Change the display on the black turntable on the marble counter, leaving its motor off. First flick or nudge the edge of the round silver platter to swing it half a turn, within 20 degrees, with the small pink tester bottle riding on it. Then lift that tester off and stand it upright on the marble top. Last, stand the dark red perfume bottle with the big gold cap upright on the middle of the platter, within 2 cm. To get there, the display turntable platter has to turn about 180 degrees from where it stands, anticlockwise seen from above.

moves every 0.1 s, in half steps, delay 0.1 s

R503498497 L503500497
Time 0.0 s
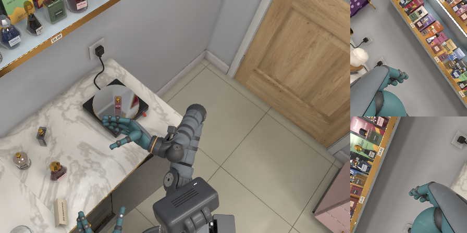C560 R487747371404485475472521594096t515488623i521606624m504606625r487607622l472604602e566778410 L488751307483492598599501517096t515512623i521394624m504394625r487393622l472396602e490804232

R503494497 L503494497
R503480497e500480500 L503480497e500482500
R503464497e499464501 L503464497e500466500
R503454497e500456500 L503456497e500458500
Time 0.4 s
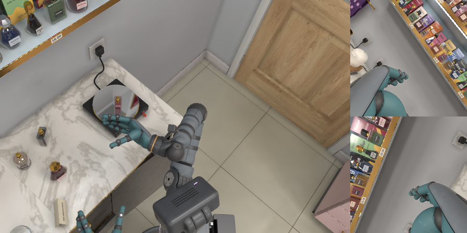C560 R487743371404485475472521594096t515488623i521606624m504606625r487607622l472604602e566774410 L487747307483492598599501517096t515512623i521394624m504394625r487393622l472396602e490799232

R503456497e499458499 L503456497e500460500
R503462497e499462501 L503462497e500464500
R503476497e497472503 L503476497e500478497
hold
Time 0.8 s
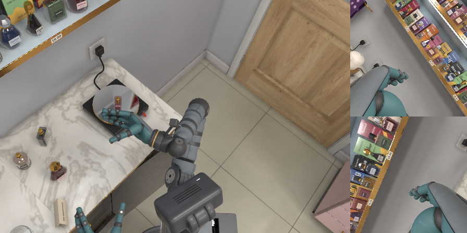C560 R487735371404485475472521594096t515488623i521606624m504606625r487607622l472604602e566766410 L488739307484492598599501517096t515512623i521394624m504394625r487393622l472396602e490791232

hold
hold
hold
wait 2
R500500494499498501500
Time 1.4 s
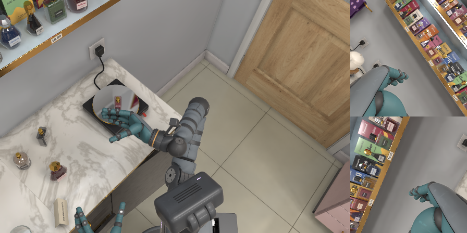C560 R487735371404485475472521594096t515488623i521606624m504606625r487607622l472604602e566766410 L487739307483492598599501517096t515512623i521394624m504394625r487393622l472396602e490791231

R496502490494492500500
R492504485492486500500
R490504480487480501500
R489504472482474500500
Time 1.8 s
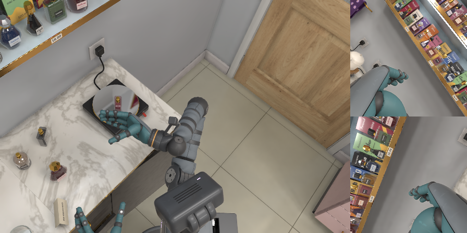C560 R485736368407484468465526590096t515488623i521606624m504606625r487607622l472604602e563768412 L487739307483492598599501517096t515512623i521394624m504394625r487393622l472396602e490791231

R489504467477468502500
R488504462472462501500e481532514
R490500458467458502500e481534514
R496494453463454504500
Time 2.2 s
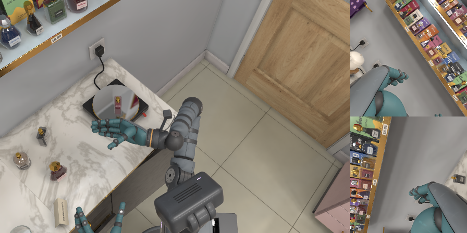C560 R482736360418475449443542571096t515488623i521606624m504606625r487607622l472604602e559775415 L487739307483492598599501517096t515512623i521394624m504394625r487393622l472396602e490791231

R503490452457450503500
R508480455452446506500
R516472461444442507500
R524464470440440508500
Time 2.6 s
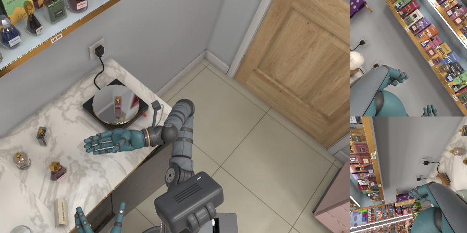C560 R483732350443451434422557525096t515488623i521606624m504606625r487607622l472604602e552786418 L487739307483492598599501517096t515512623i521394624m504394625r487393622l472396602e490791231

R534454483436438509500
R538446501433438509500
R541444522426438510500
R543444548421436511500
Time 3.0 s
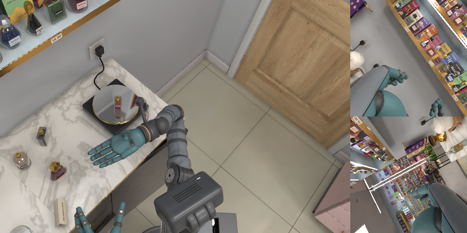C560 R492720349476417450422547458096t515488623i521606624m504606625r487607622l472604602e543801417 L487739307483492598599501517096t515512623i521394624m504394625r487393622l472396602e490791231

R540450575418436514500e461574481
R534460598414440515500
R527478618413442516500
R519498636411446518500
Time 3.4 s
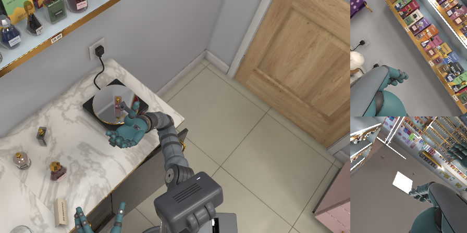C560 R500710371497400506453496412096t515488623i521606624m504606625r487607622l472604602e535817412 L487739307483492598599501517096t515512623i521394624m504394625r487393622l472396602e490791231

R510520646408448517500e468566459
R498546651407452519500e471562456
R491570650408458520500e469560450
R481594641408464520500e469556444
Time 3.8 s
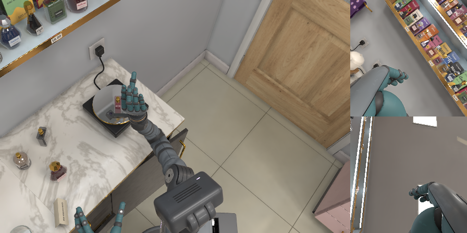C560 R500716402495422562488439422096t515488623i521606624m504606625r487607622l472604602e530829405 L487739307483492598599501517096t515512623i521394624m504394625r487393622l472396602e490791231

R473616626410468519500e471550440
R467632604413472516500e474546440
R463642581416476514500e475538442
R460648557419478511500e475532442
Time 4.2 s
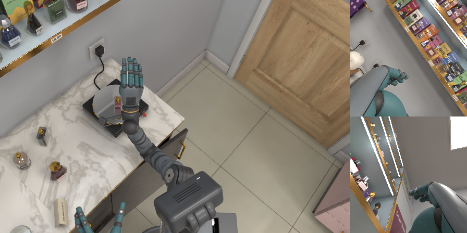C560 R492748435479485597514402488096t515488623i521606624m504606625r487607622l472604602e523842389 L487739307483492598599501517096t515512623i521394624m504394625r487393622l472396602e490791231

R458650534422480508500e478528442
R457644515427484506500e480522445
R459634496433486503500e482518449
R464622481440486502500e484514452
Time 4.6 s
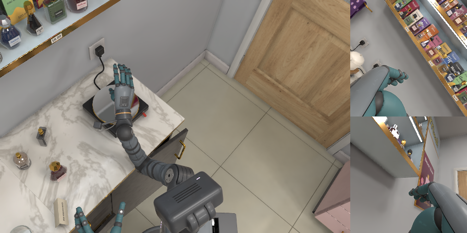C560 R481783441465538586518413546096t515488623i521606624m504606625r487607622l472604602e520848377 L487739307483492598599501517096t515512623i521394624m504394625r487393622l472396602e490791231

R469608471446488500500e487512455
R475592469453490499500e488508462
R479576468460492498500e490506468
R483560469469494498500e493504474
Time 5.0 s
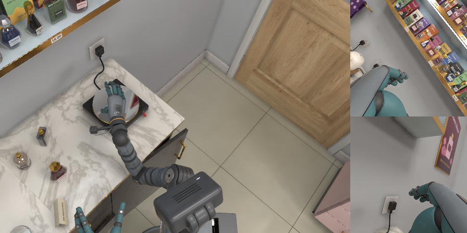C560 R473808435458567561512437577096t515488623i521606624m504606625r487607622l472604602e518850368 L487739307483492598599501517096t515512623i521394624m504394625r487393622l472396602e490791232

R489544472477494499500e495502480
R494530481485496498500e496502487
R499516490490498498500
hold
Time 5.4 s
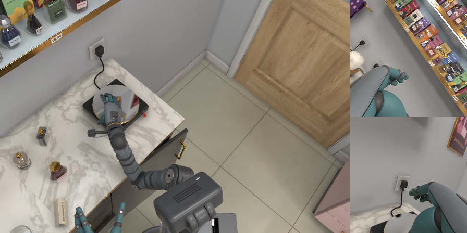C560 R470817429457576548509450586096t515488623i521606624m504606625r487607622l472604602e517851365 L487739307483492598599501517096t515512623i521394624m504394625r487393622l472396602e490791232

hold
hold
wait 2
R506496497
hold
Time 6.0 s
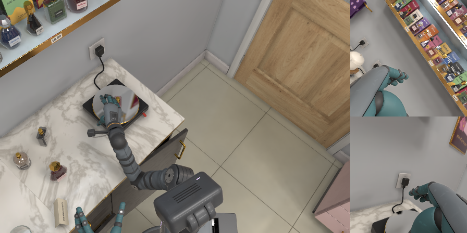C560 R470817429457577547508451587096t515488623i521606624m504606625r487607622l472604602e517851365 L487739307483492598599501517096t515512623i521394624m504394625r487393622l472396602e490791232

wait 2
Rt507504501i500503499m500501500
Rt537527501i501509496m500509499r500504499
Rt558557487i503525486m500522495r499513495l497504497
Rt550582467i505530479m500539483r496528485l494509493
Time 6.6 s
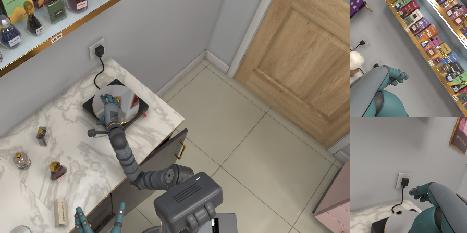C560 R471817429457577547508451587096t527494625i521609623m504609625r487608621l472604602e517851365 L487739307483492598599501517096t515512623i521394624m504394625r487393622l472396602e490791232

Rt510587453i505530475m500535479r496531480l490516486
Rt485561464i503516485l491516485
Ri501505495m501508492r498509492l494508492
Rt491509495i499497503m500501499
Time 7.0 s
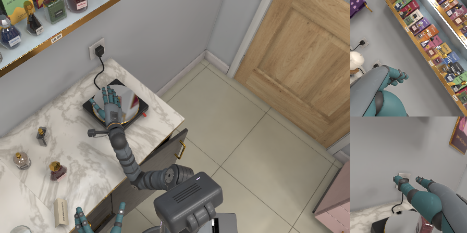C560 R471817429457577547508451587036t566596579i527642599m504651604r483642601l462619591e517851365 L487739307483492598599501517096t515512623i521394624m504394625r487393622l472396602e490791232

Rt496494505i493473521m500479515r500491507l499499501
Rt492479511i490441528m499425519r502450521l502477512
Rt481465510i492421520m501399484r506410500l510438506
Rt470457500i497438506m503421455r507413461l515425477
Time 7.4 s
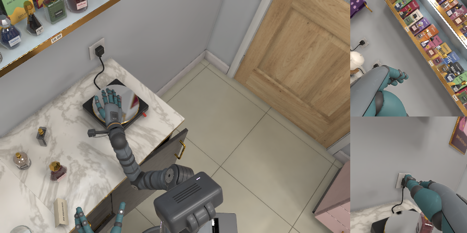C560 R471817429457577547508451587000t554588586i518601626m503601625r484610619l463604601e517851365 L487739307483492598599501517096t515512623i521394624m504394625r487393622l472396602e490791232

Rt472466494m502466454r505450447l512449457
Rt482478496l508482466
Rt491489496i500497499
Rt496497497m500500498r500500496l501500495
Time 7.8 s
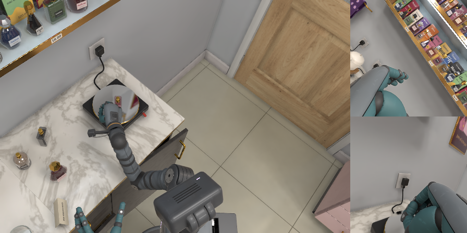C560 R471817429457577547508451587000t524548583i516554626m506544575r490540568l477538564e517851365 L487739307483492598599501517096t515512623i521394624m504394625r487393622l472396602e490791232

R506504500t497497498i501495499l500501496
R510514502e522510507
R517536507i501496499e550522517
R525558513e578532521
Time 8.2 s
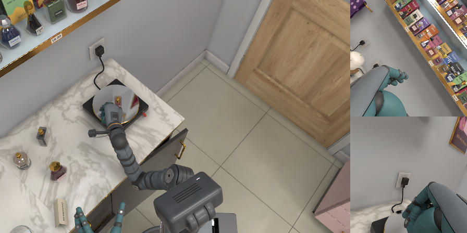C560 R472820429457577548508451587000t521544581i517549625m506544574r490540566l478539560e523853367 L487739307483492598599501517096t515512623i521394624m504394625r487393622l472396602e490791231

R532574517i500499500e590532508
R536584522500502500500e599528503
R530580516e589518501
R517566507e564510497
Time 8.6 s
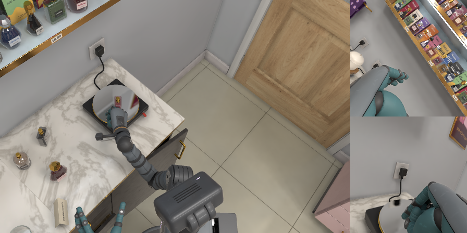C560 R478837434458577548509451587000t521544581i518547624m506544574r490540566l478539560e544859368 L488739307484492598599501517096t515512623i521394624m504394625r487393622l472396602e490791231

R507548502e543504500
R504534499e529500506
R503522497e517500504
R501516499
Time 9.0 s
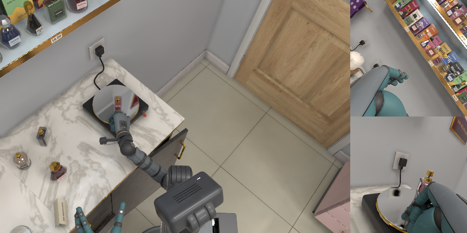C560 R480846435457577548509451587000t521544581i518547624m506544574r490540566l478539560e551860368 L487739307483492598599501517096t515512623i521394624m504394625r487393622l472396602e490791231

R501510499
hold
hold
Ri499501500
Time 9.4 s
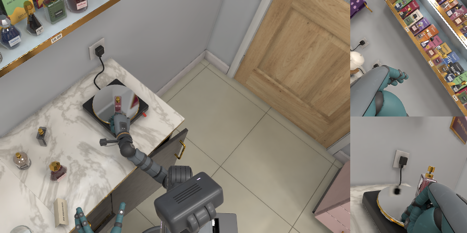C560 R480848434457576548509450586000t521544581i517547624m506544574r490540566l478539560e552860368 L488739307483492598599501517096t515512623i521394624m504394625r487393622l472396602e490791231

hold
R504504499500498500500
R511502498500496500500i499503501
R521502497499490499500
R533502498499484499500
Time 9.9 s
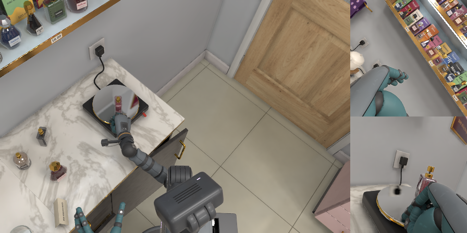C560 R481848434455576547505450587000t521544581i517548625m506544574r490540566l478539560e556860368 L487739307483492598599501517096t515512623i521394624m504394625r487393622l472396602e490791231

R547502504499478499500i500501500
R556502509500470500500
R561502515500472500500
R563500519500478500500i499503501e600452516
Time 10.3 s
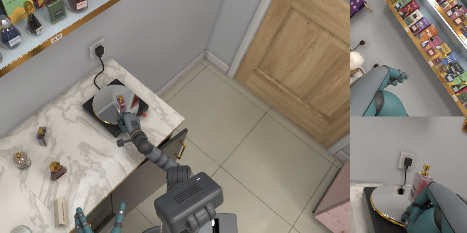C560 R492849436447576537489450586000t521544581i517547624m506544574r490540566l478539560e576854371 L488739307484492598599501516096t515512623i521394624m504394625r487393622l472396602e490791232

R561500526500482500500i499502501e587448516
R556500533499486499500i499503501e573448515
R550500541500490500500i499500500
R544498546i500499499
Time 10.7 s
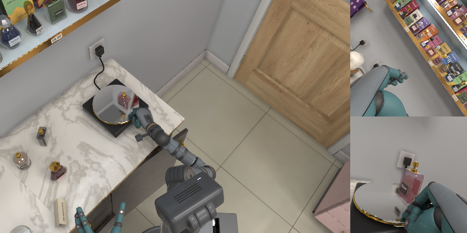C560 R504849443443577531479451584000t521544581i517551625m506544574r490540566l478539560e592843374 L488739307483492598599501517096t515512623i521394624m504394625r487393622l472396602e490791231

R538498552i500498499
R531500556500500500500
R522500558i500498499
R515500559
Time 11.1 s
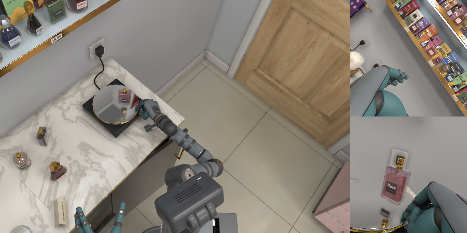C560 R510848455443576530478451584000t521544581i517550625m506544574r490540566l478539560e596835381 L487739307483492598599501517096t515512623i521394624m504394625r487393622l472396602e490791231

R505500560i500497499
R497500559i500499500
R487500557i500497500
R480500556i500497499
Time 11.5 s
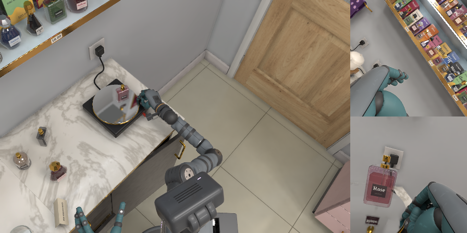C560 R509849469443577530478451584000t521544581i517549625m506544574r490540566l478539560e593831391 L488739307483492598599501517096t515512623i521394624m504394625r487393622l472396602e490791231

R472498552
R465498548
R458500540i499503501e454488541
R454500533
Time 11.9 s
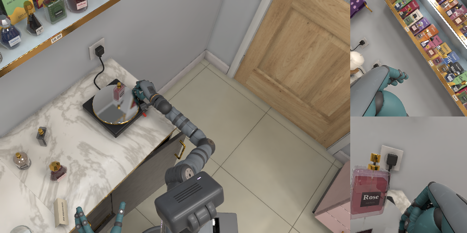C560 R501849480443577530478451584000t521543581i518545623m506544574r490540566l478539560e583827400 L487739307483492598599501517096t515512623i521394624m504394625r487393622l472396602e490791231

R458498524i499504501
R465498515i499502501
R475498509
R484498503
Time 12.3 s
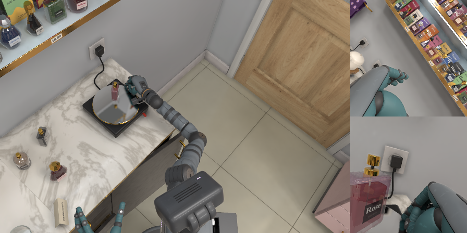C560 R492849485443577530478451584000t521544581i517546624m506544574r490540566l478539560e575827405 L487739307483492598599501517096t515512623i521394624m504394625r487393622l472396602e490791231

R493498501i499502501
hold
Ri499502501
hold
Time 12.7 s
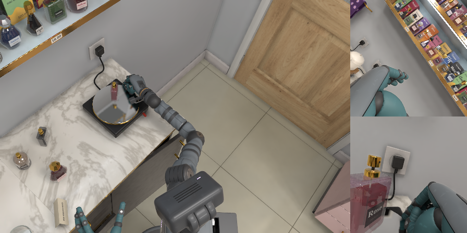C560 R491848485443577530479451584000t521544581i517547624m506544574r490540566l478539560e574827405 L488739307483492598599501517096t515512623i521394624m504394625r487393622l472396602e490791231

hold
hold
R502498496i500499500
R500500494
hold
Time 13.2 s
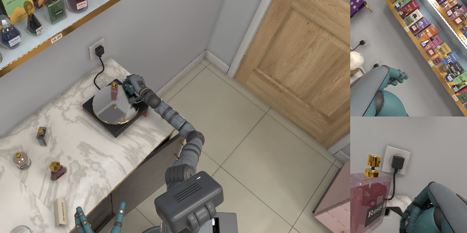C560 R491849485443577530479451584000t521544581i517549625m506544574r490540566l478539560e574827405 L487739307483492598599501517096t515512623i521394624m504394625r487393622l472396602e490791231

hold
R503498497
R503490497
R502478496i500498499
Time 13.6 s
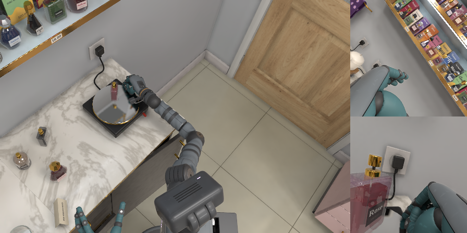C560 R491848485443577530479451584000t521544581i517548625m506544574r490540566l478539560e574827405 L487739307483492598599501517096t515512623i521394624m504394625r487393622l472396602e490791231

R503458495497500500500
R507442493493502501500i500501500
R512436487484504506500i500502501
R517440477475506509500i500502501
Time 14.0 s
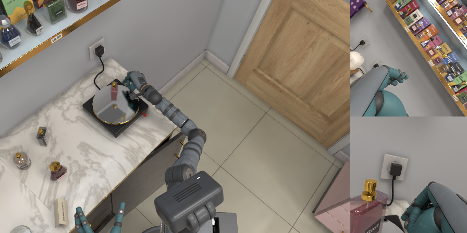C560 R492837483442577526481456588000t521543581i518545624m506544574r490540566l478539560e576822407 L487739307483492598599501517096t515512623i521394624m504394625r487393622l472396602e490791231

R520446471471508507500
R520452471470508508500i499502501e498496504
R521454473468506510500e493500504
R521454473470506508500
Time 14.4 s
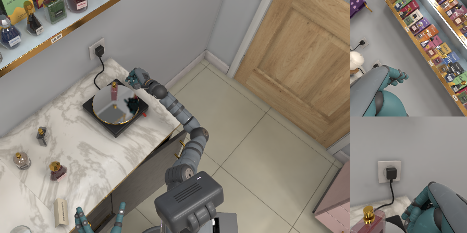C560 R496826477438578511488477597000t521544581i517547624m506544574r490540566l478539560e577821407 L487739307483492598599501517096t515512623i521394624m504394625r487393622l472396602e490791231

R521456473470508508500
R520458474471508507500
R517468480477504504500
R512480487484502503500
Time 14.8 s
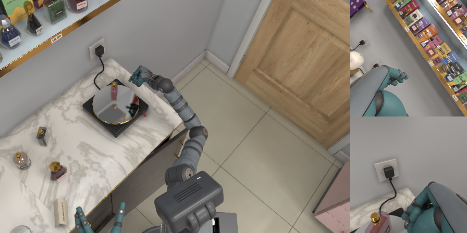C560 R500818471435576498494497600000t521544581i517547624m506544574r490540566l478539560e576818409 L488739307483492598599501517096t515512623i521394624m504394625r487393622l472396602e490791231

R506488492
hold
R503498497
hold
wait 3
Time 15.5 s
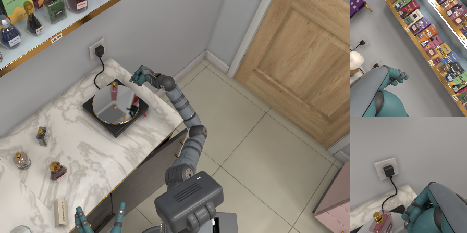C560 R500816471434575496495500600000t521544581i517547624m506544574r490540566l478539560e576818409 L488739307483492598599501517096t515512623i521394624m504394625r487393622l472396602e490791231

R503500500
hold
R503498497
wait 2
Rt500501502i500504501m500500501
Rt500500514i498518504m500501511
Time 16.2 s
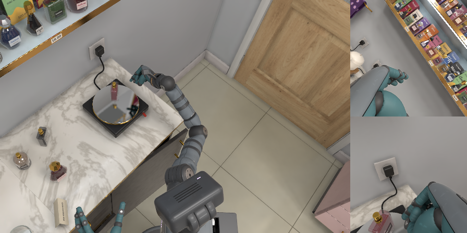C560 R501817471434575496495500600000t521544581i517547624m506544574r490540566l478539560e576818409 L488739307483492598599501517096t515512623i521394624m504394625r487393622l472396602e490791231

Rt497484537i500537505m499514535
Rt495455541i503550501m499537547l501500500
Rt495446526i504542497m501557537
Rt498461507i505525496m501543516l501500500
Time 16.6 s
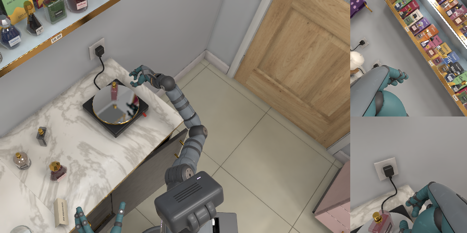C560 R501817471434575496495500600045t517517623i518588628m505566618r490540566l478539560e576818409 L487739307483492598599501517096t515512623i521394624m504394625r487393622l472396602e490791231

Rt499483498i505511497m501527502
Rt500494498m500512499
Ri502503499
hold
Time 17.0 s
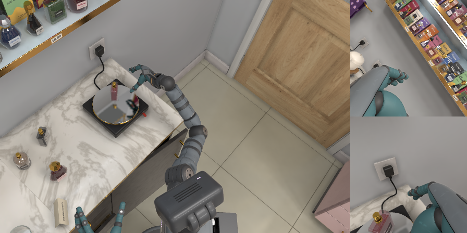C560 R501817471434575496495500600096t515489623i524604625m506606625r490540566l479539560e576818409 L487739307483492598599501517096t515512623i521394624m504394625r487393622l472396602e490791231

Rt500499500
hold
hold
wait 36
R496504496t500507502i500497501m500497500
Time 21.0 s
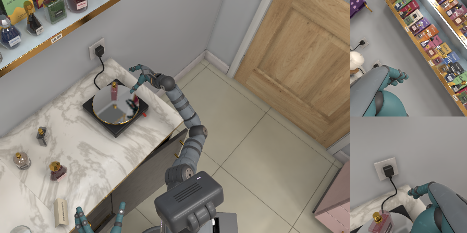C560 R501817471434575496495500600096t515488623i524605625m506606625r490540566l479539560e576818409 L487739307483492598599501517096t515512623i521394624m504394625r487393622l472396602e490791231

R489514494500502500500t500510502i500495501m500491500
R478528490500504500500m500495500
R467538487500504500500m500495500
R460546488500504500500m500496500
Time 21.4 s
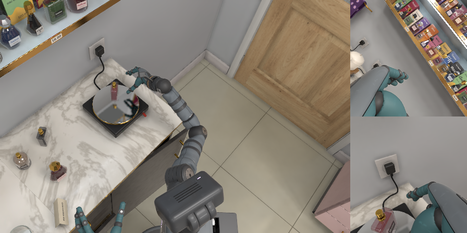C560 R495823469434576498497500600085t515498625i523596627m506600625r490540566l479539560e575819409 L488739307483492598599501517096t515512623i521394624m504394625r487393622l472396602e490791231

R458548492t500500499e493498504
R463542495t500502500i500506498m500498500
R472534496t500516501i500499500m500492500r500501498l500500498
R478526496t500499500i500504498m501500500r500500501l501500500
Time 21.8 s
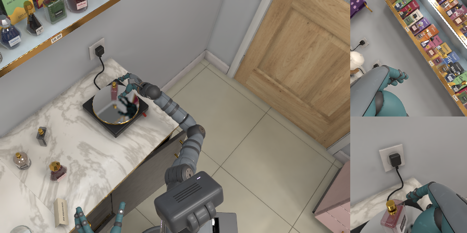C560 R487832468435576498498500600078t515502625i523595627m506595625r490540565l478539559e573820410 L487739307483492598599501517096t515512623i521394624m504394625r487393622l472396602e490791231

R482522498r500500501
R485518498l500500501
R490512498i501505498m500501500
R496506498i501504498
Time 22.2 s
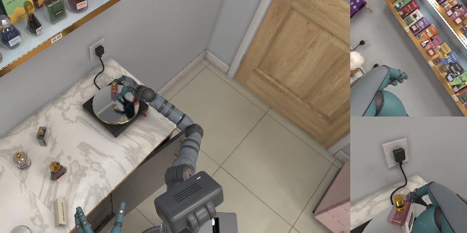C560 R483837468434576498498500600083t515498625i523595627m507596625r490540566l479539560e571820410 L487739307483492598599501517096t515512623i521394624m504394625r487393622l472396602e490791231

Ri501504498
Rt500512501i500503499m500494500r500500499l501500499
Rt501526501i499496501m500487500r500500497l501500497
Rt501535498i499490502m499483499
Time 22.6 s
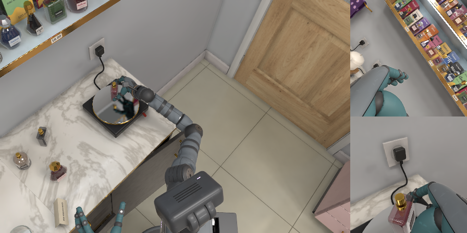C560 R482837468434575498498500600068t515509626i523593628m507590625r490540565l479539559e571820410 L488739307483492598599501517096t515512623i521394624m504394625r487393622l472396602e490791231

Rt500489499i500506498m500506500r500500501l500500501
R503498497t499491499i501510498m500499500
Rt500500499i501507498m500494499r500501500l500500501
Rt501515499i500498501m500487499r500500497l500500497
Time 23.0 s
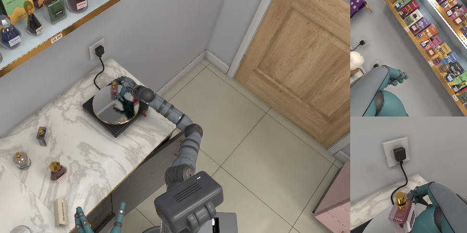C560 R482837468434575498498500600071t515507625i524600626m506586625r490540565l479539559e571820410 L487739307483492598599501517096t515512623i521394624m504394625r487393622l472396602e490791231

Rt501518499i500493502m500490499l501500497
Rt501517497i500490501m500489498r500500497
Rm500487498r500500497l501501498
R503494497t500514497i500495499m500486497l500500498
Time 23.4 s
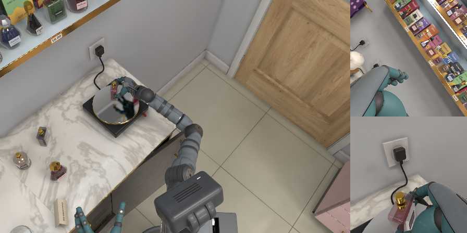C560 R482837468434576498498500600057t516514625i523589628m506584625r491540561l479539556e571820410 L487739307483492598599501517096t515512623i521394624m504394625r487393622l472396602e490791231

R503488497t499515498i500497499m500484497r500500497l500500498
R500478497t499516498m500483497l500500498
R500466497t500517498i500498500r499501497l500501498
R503464497
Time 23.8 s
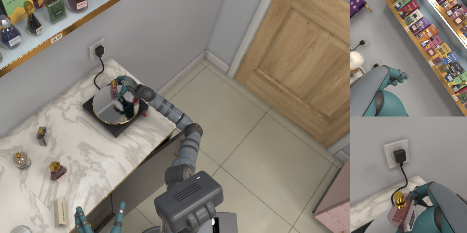C560 R482833468435576498498500600056t516514624i523586627m506583626r490540558l479540553e570819411 L487739307483492598599501517096t515512623i521394624m504394625r487393622l472396602e490791231

R504472496
R503484497t500518497m500483496r500501499l500501499
R503492497
hold
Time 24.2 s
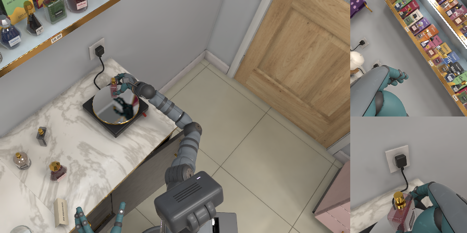C560 R482830468435576498498500600055t516514624i523586627m506583626r490542557l478541552e570818412 L487739307483492598599501517096t515512623i521394624m504394625r487393622l472396602e490791231

Rr500501499l500501499
hold
R500496492
R495498483
R486500464500496503500
R478500442500492503500e504500499
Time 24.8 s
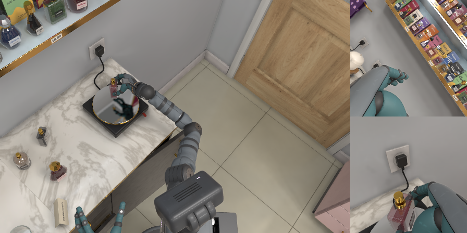C560 R481830466434575498497500600055t516514624i523586627m506583626r490542556l478542551e570819411 L488739307483492598599501517096t515512623i521394624m504394625r487393622l472396602e490791231

R469502423500490503500e504498499
R463504410500488503500e497500500
R460504404500486503500e491500502
R459504403499486501500e487496506
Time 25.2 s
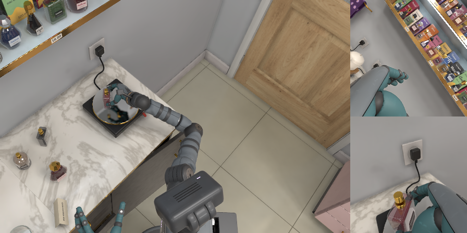C560 R473831448433574493489500599055t516514624i523586627m506583626r490542556l478542551e570819411 L487739307483492598599501517096t515512623i521394624m504394625r487393622l472396602e490791231

R457504401498486504500e481490509
R459504403498486504500
R460506404500486503500
R460508407500488503500
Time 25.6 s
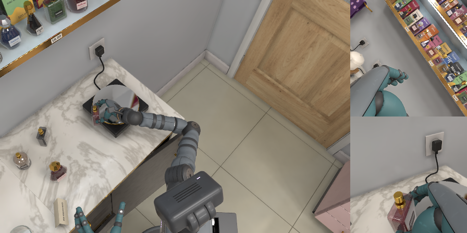C560 R464833427433573485479501598055t516514624i523586627m506583626r490542556l478542551e566817413 L487739307483492598599501517096t515512623i521394624m504394625r487393622l472396602e490791231

R467522424499490501500
R480542451499492501500e478480509
R493556474e491486505
R501562489e496498501
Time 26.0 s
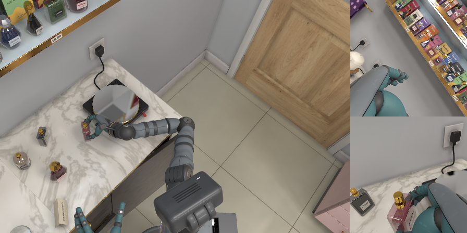C560 R457838413433572481473501596055t516514624i523586627m506583626r490542556l478542551e561813415 L487739307483492598599501517096t515512623i521394624m504394625r487393622l472396602e490791231

R503552497
R504534499
R503520497
R503514497
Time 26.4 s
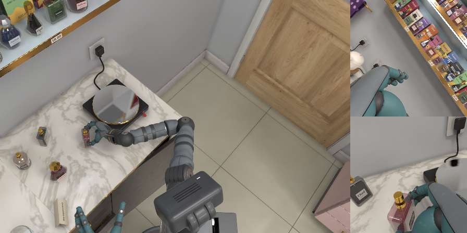C560 R457851412433572480473501596055t516514624i523586627m506583626r490542556l478542551e561814415 L488739307483492598599501517096t515512623i521394624m504394625r487393622l472396602e490791231

R501508499
hold
hold
hold
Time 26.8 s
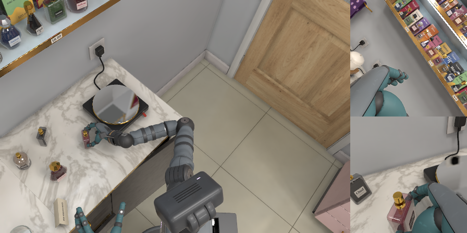C560 R457852412433571480472501596055t516514624i523585627m507583625r490542556l478542551e561814415 L488739307483492598599501517096t515512623i521394624m504394625r487393622l472396602e490791231

Rt500509499m499491499
Rt500501500m500499500
Rt500499500i500501500m500501500
Rt500499500i500502500m500502500
Rt500499500i500504500m500502500
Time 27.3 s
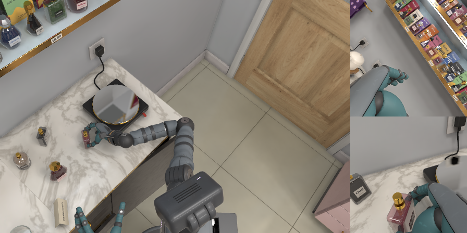C560 R457853412433572480472501596060t515511625i523587627m507585626r490542556l478542551e561814415 L487739307483492598599501517096t515512623i521394624m504394625r487393622l472396602e490791231

Rt500498500i500504500m500503500
Rt500497500m500503500
Rt500496500i500501500m500503500r500500501l500500501
Rt500494500i500502499m500503500r500500503l500498504
Ri500503499m499502500r500499504l500499503
Ri500502499r500498507l501498505
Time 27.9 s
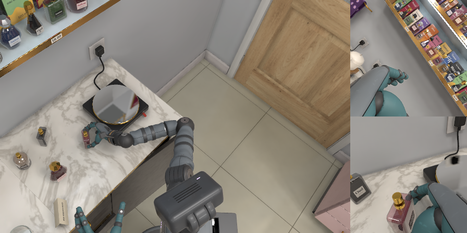C560 R457853412433572480473501596069t515506625i524590627m507589626r490542558l478541553e561814415 L487739307483492598599501517096t515512623i521394624m504394625r487393622l472396602e490791231

Ri500500499l500500503
Ri500498499r500500504l500500503
Ri500498500r500500502l500500502
Rr500500502l501499503
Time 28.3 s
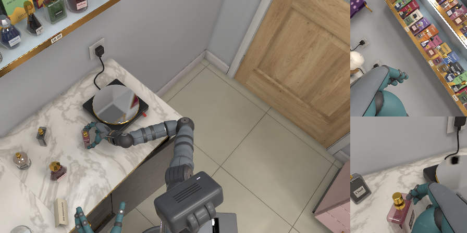C560 R457853412433572480472501596071t515504625i523590625m506590626r490541564l478540558e561814415 L487739307483492598599501517096t515512623i521394624m504394625r487393622l472396602e490791231

R507494499i500499500l501500501
R514486501l501500501
R527472503
R541458509l500499501
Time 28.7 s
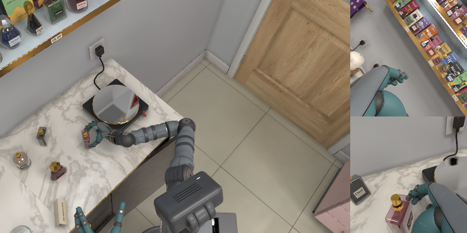C560 R459849412433572480473501596071t515504625i523589625m506590626r490540566l479540559e564816413 L487739307483492598599501517096t515512623i521394624m504394625r487393622l472396602e490791231

R543444510500498500500t500502500i500499500m500499500e540504488
R530434503501492499500t500507500i500497500m500496499r500500499l500500499e524490497
R496430493501486499500t500502500i500499500m500499500r499500500l500500499
R456430480501478499500t500499500i500501500r500500501l501500500
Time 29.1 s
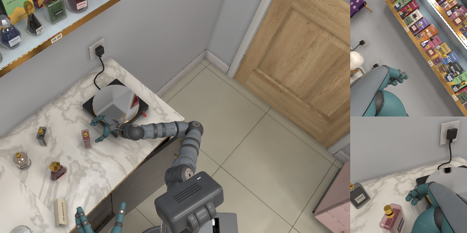C560 R465836413435572477467501594064t515508625i523587625m506587625r490540565l479539559e569815413 L488739307484492598599501517096t515512623i521394624m504394625r487393622l472396602e490791231

R431436468503472497500r500500501l500500501
R428446455504468496500
R440464441504466496500t500499500
R457488428503466497500
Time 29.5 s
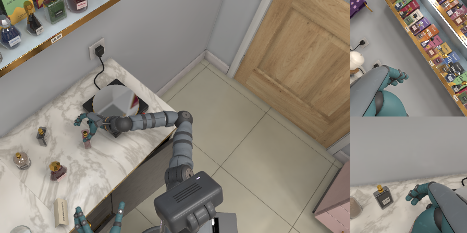C560 R449825403445575464445500584068t515505625i523589625m506588626r490540566l478539560e554802418 L487739307483492598599500517096t515512623i521394624m504394625r487393622l472396602e490791231

R476510425503468497500
R489524427503470497500
R498526440501476499500
R501520459501484499500
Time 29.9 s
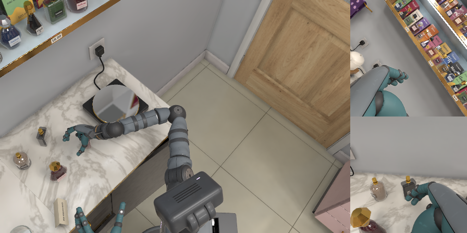C560 R446829388455577454428500570069t515505625i523589625m506588626r490540566l478539560e548796418 L488739307483492598599501517096t515512623i521394624m504394625r487393622l472396602e490791231

R501510477500492500500
R503502492
R504500496500500500500
R503498497
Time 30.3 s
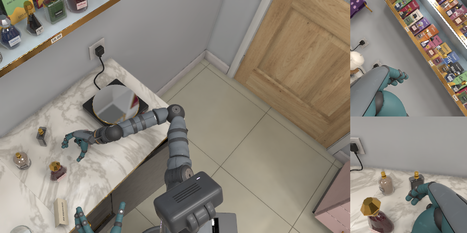C560 R446831385457577453426500567069t515505625i523589625m506588626r490540566l478539560e548795418 L487739307483492598599501517096t515512623i521394624m504394625r487393622l472396602e490791231

hold
R500502497t500501500i500499500m500499500
R498510491t500508500i500496500m500496499r500500498l501500499
R490522482t500501500i500499500m500499500r500500499l501500500
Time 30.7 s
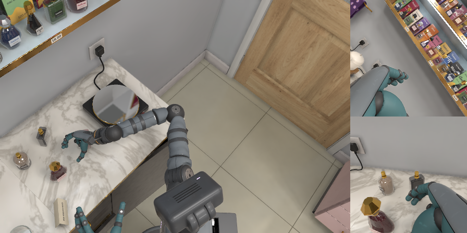C560 R445832385457577453426500567066t515507625i523588625m506587625r490540566l479539560e546794418 L488739307483492598599501517096t515512623i521394624m504394625r487393622l472396602e490791231

R480538472t500509500i500495500m500495500r500500498l500500498
R475548463t500497500i500501500m500501500r500500501l500500501
R473554460i500501500e430458482
R475552463l500500501e428462476
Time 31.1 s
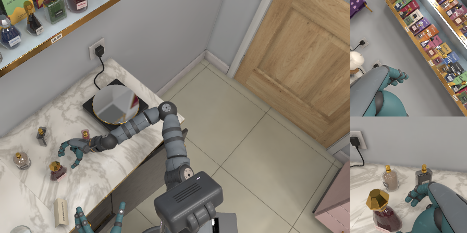C560 R439842378457577453426500567063t515509625i523586625m506586625r490540566l479539560e535786416 L487739307483492598599501517096t515512623i521394624m504394625r487393622l472396602e490791231

R479544470e434474474
R483536475e447484477
R487528479e454498479
R491522484e468500485
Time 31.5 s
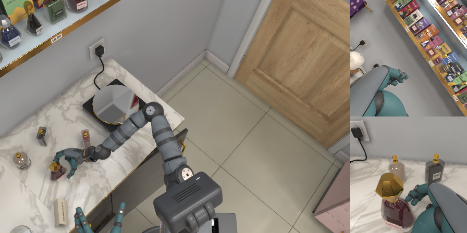C560 R435851372457577453426500567065t515507625i523587625m506587625r490540566l478539560e523783411 L487739307483492598599501517096t515512623i521394624m504394625r487393622l472396602e490791232

R494516487e472506487
R495510491
hold
hold
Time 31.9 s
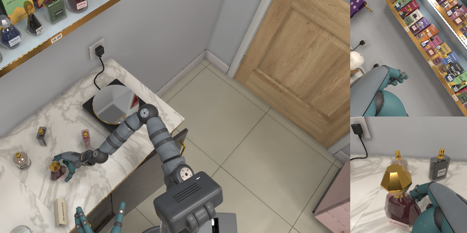C560 R433854370457577453426500567065t515507625i523587625m506587625r490540566l478539560e520784409 L487739307483492598599501517096t515512623i521394624m504394625r487393622l472396602e490791231

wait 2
Rt500502500i500497500m500497500
Rt500504500i500495500m500495500
Rm500495500
Rt500504500i500495500m500495500
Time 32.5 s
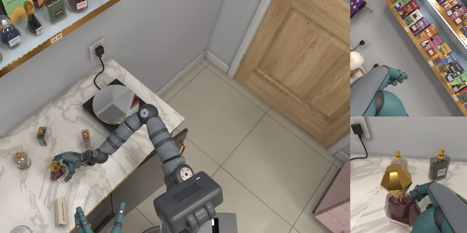C560 R433854370457577453426500567059t515509625i523583625m506583625r490540566l478539560e520784409 L487739307483492598599501517096t515512623i521394624m504394625r487393622l472396602e490791231

Rt500504500i500495500m500495500
Ri500495500m500495500
Rt500504500i500495500m500495500
Rt500504500i500495500m500495500
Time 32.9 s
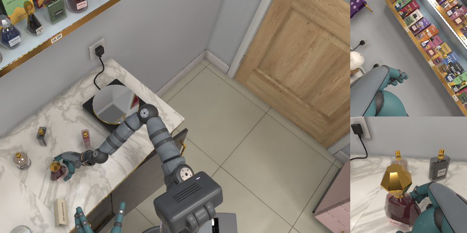C560 R433854370457577453426500567049t515513625i523578625m506577625r490540566l478539560e520784409 L487739307483492598599501517096t515512623i521394624m504394625r487393622l472396602e490791231

Rt500504500i500495500m500495500
Rt500504500i500501500m500495500
Rt500505500i500502500m500495500
Rt500505500i500502500m500495500
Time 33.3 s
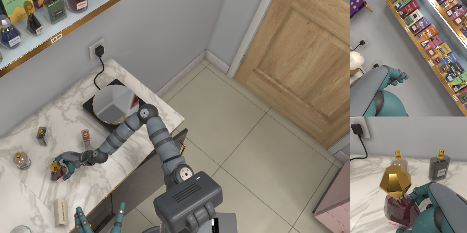C560 R433854370457577453426500567041t515518625i523575626m506572625r490540566l478539560e520784409 L487739307483492598599501517096t515512623i521394624m504394625r487393622l472396602e490791231

Rt500505500m500501500
Rt500505499i500497499m500498499
Rt501516496i499492498m500493497r500500497l501500498
R501500499t502525493i499487498m500486496l501500497
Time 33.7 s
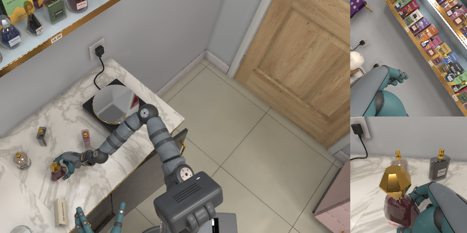C560 R433854370457577453426500567035t515522624i523574625m506571625r490540566l479539559e520784409 L488739307483492598599501517096t515512623i521394624m504394625r487393622l472396602e490791231

R501498499t502527492i499487498m500485495r500500497
R501492499t502527492i499487498m499484495r500500497l501500497
R503484497r500500497
R503470497r500500497l500500498
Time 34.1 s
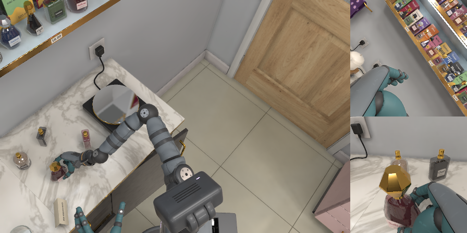C560 R433853370457577453426500567033t515523624i523572625m506569625r490540562l479539556e520783409 L487739307483492598599501517096t515512623i521394624m504394625r487393622l472396602e490791231

R503462497t503528491r500500497l500500498
R503466497
R503476497r500501497l500501498
R503486497
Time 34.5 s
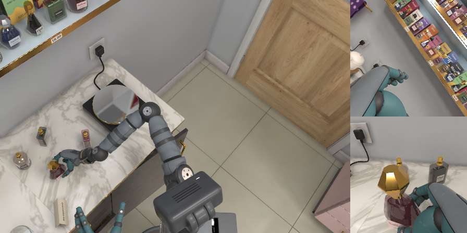C560 R433847370457577453426500567033t515523624i523572625m505570625r490540559l479540553e522780410 L488739307483492598599501517096t515512623i521394624m504394625r487393622l472396602e490791231

hold
Rr499501499l500501499
hold
hold
R504486499r500501499l500501499
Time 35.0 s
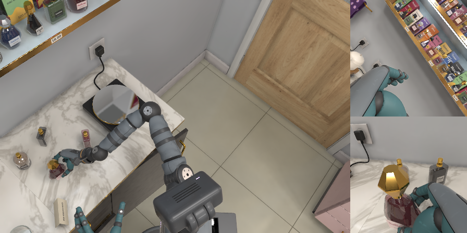C560 R433846370457577453426500567033t515523624i523572625m505570625r490541557l478541552e522780410 L487739307483492598599501517096t515512623i521394624m504394625r487393622l472396602e490791231

R504470499
R506446500
R511428506
R531426529500504500500
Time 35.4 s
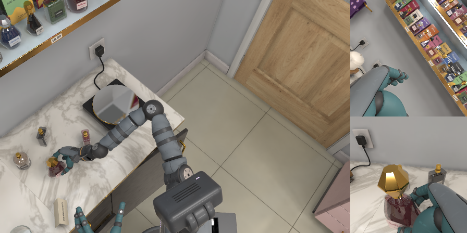C560 R434836371457577453426500567033t515523624i523572625m505570625r490542556l478542551e527775411 L487739307483492598599501517096t515512623i521394624m504394625r487393622l472396602e490791231

R551438551500508500500
R551460548499506501500
R540476536499504501500
R534482532500504500500
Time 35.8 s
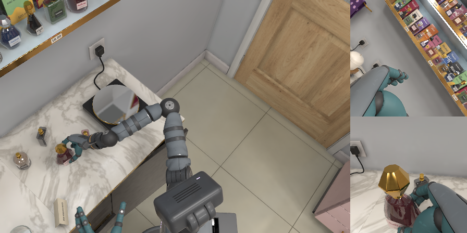C560 R444827381455577454429501571033t515523624i523572625m505570625r490542556l478542551e543784417 L488739308484492598599501516096t515512623i521394624m504394625r487393622l472396602e490791231

R531484529500504500500
R537482529500504500500
R550478541500506500500
R559474554500508500500
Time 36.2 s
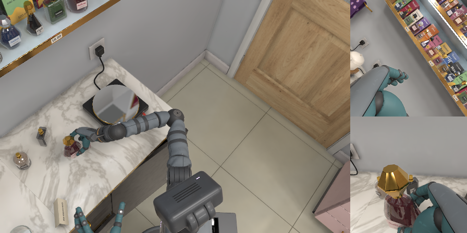C560 R451823389453577455432501573033t515523624i523572625m505570625r490542556l478542551e550811416 L487739307483492598599501517096t515512623i521394624m504394625r487393622l472396602e490791231

R566474567500508500500
R568476576499510501500
R567484585499512501500
R561490590500512500500
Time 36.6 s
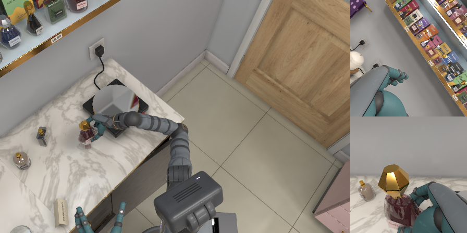C560 R465819406450576458437502578033t515523624i523572625m505570625r490542556l478542551e558826410 L488739307484492598599501517096t515512623i521394624m504394625r487393622l472396602e490791231

R554498594500512500500
R548508596500510500500
R541516597500510500500
R537520598500512500500e514502498
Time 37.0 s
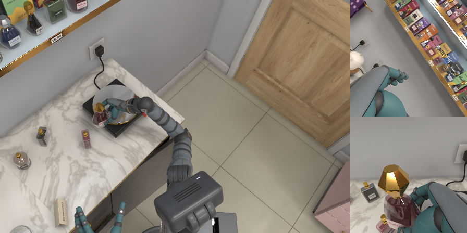C560 R475821427447575461443502582033t515523624i523572625m505570625r490542556l478542551e561830407 L487739307484492598599501517096t515512623i521394624m504394625r487393622l472396602e490791231

R534522598500512500500
R533522597501510501500
R533522594501510501500
R532524592500510500500
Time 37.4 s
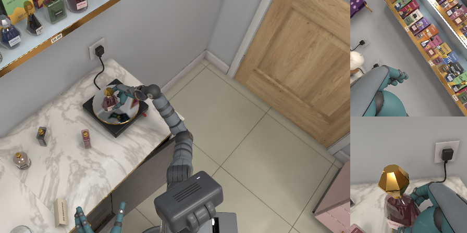C560 R482828449444575464449503586033t515523624i523572625m505570625r490542556l478542551e562830407 L487739307483492598599501517096t515512623i521394624m504394625r487393622l472396602e490791231

R524530569500508500500
R516540539501506501500
R508536515503504500500
R504524502
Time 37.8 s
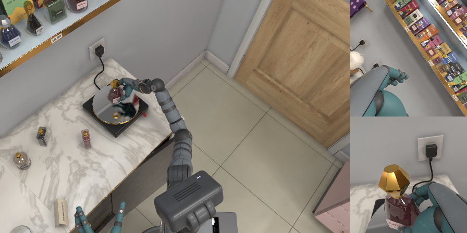C560 R485836460443575467453503588033t515523624i523572625m505570625r490542556l478542551e561830407 L487739307483492598599501517096t515512623i521394624m504394625r487393622l472396602e490791231

R503514497
R503512497
R501506499
hold
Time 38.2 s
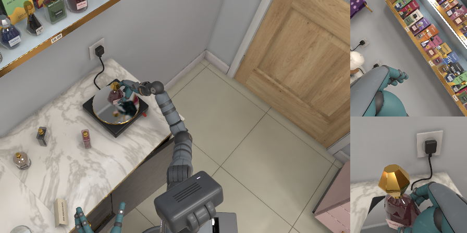C560 R485839460442575468453502588033t515523624i523572625m505570625r490542556l478542551e562831406 L488739307483492598599501517096t515512623i521394624m504394625r487393622l472396602e490791231

hold
Rt503523493i499489497m500486495r500501500
Rt501510498i500495499m500494498
R507496499t499500500i500501500m500501500r500499500
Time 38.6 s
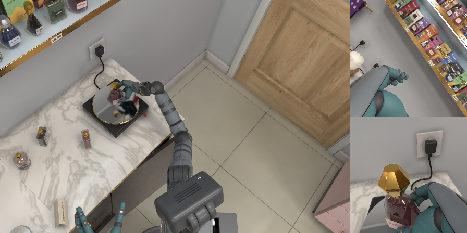C560 R485839460443575468453502588033t516522624i523572625m506569625r490543556l478542551e561831406 L488739307483492598599501517096t515512623i521394624m504394625r487393622l472396602e490791231

R514486504t499500500i500502500r500499500
R525470510t500499500i500502500m500502500
R533454513t501499500i500502500m500502500
R539446516t501496499i500504500m500504499
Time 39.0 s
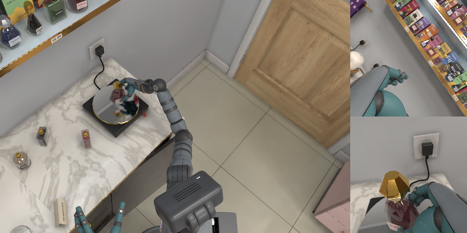C560 R490834463443575468453502588039t515520625i523574625m506573626r490542556l478542551e562829408 L487739308484492598599501517096t515512623i521394624m504394625r487393622l472396602e490791231

R540444518t500491499i500510500m500510499r500498503l500500503
R541442519t500487500i500514500m500514500r500499506l501498505
R543440521t500484500i500517500m500516500r500499505l501497505
R539442519t500483500i500517500m500517500l501498504
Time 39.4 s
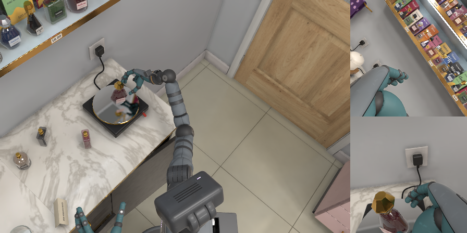C560 R498821468443575467453502588066t515507624i523589625m506587625r490540561l479540556e562821412 L487739307483492598599501517096t515512623i521394624m504394625r487393622l472396602e490791231

R535450515t500483499i500516499m500517500r500500502l500500503
R525464510t500486499m501514500r500500502l500500502
R514478504i500505499r500500502l500500502
R507488499r500500502
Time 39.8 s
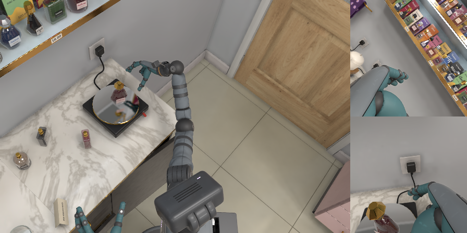C560 R504813471443575467453502588096t515488623i524605624m506605625r490540564l478539559e561815414 L488739307483492598599501517096t515512623i521394624m504394625r487393622l472396602e490791231

Rm500501500r500500502
Rr500500502
hold
hold
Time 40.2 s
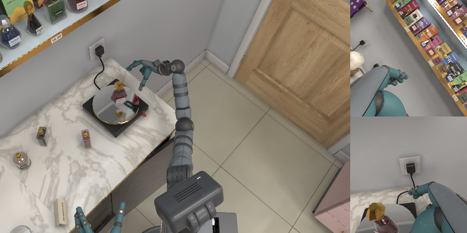C560 R504812471443575467453502588096t515488623i524606624m507606625r490540566l478539559e561815414 L487739307483492598599501517096t515512623i521394624m504394625r487393622l472396602e490791231

hold
hold
hold
hold
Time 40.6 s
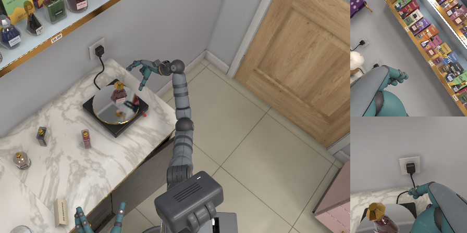C560 R504812471443575467453502588096t515488623i524606624m507606625r490540566l478539559e561815414 L487739307483492598599501517096t515512623i521394624m504394625r487393622l472396602e490791231

hold
hold
hold
hold
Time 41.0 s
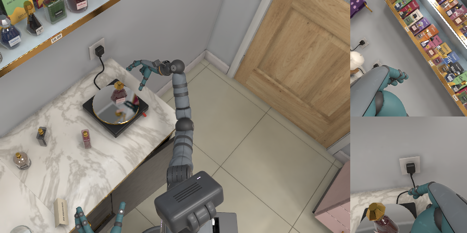C560 R504812471443575467453502588096t515488623i524606624m507606625r490540566l478539559e561815414 L487739307483492598599501517096t515512623i521394624m504394625r487393622l472396602e490791231

done
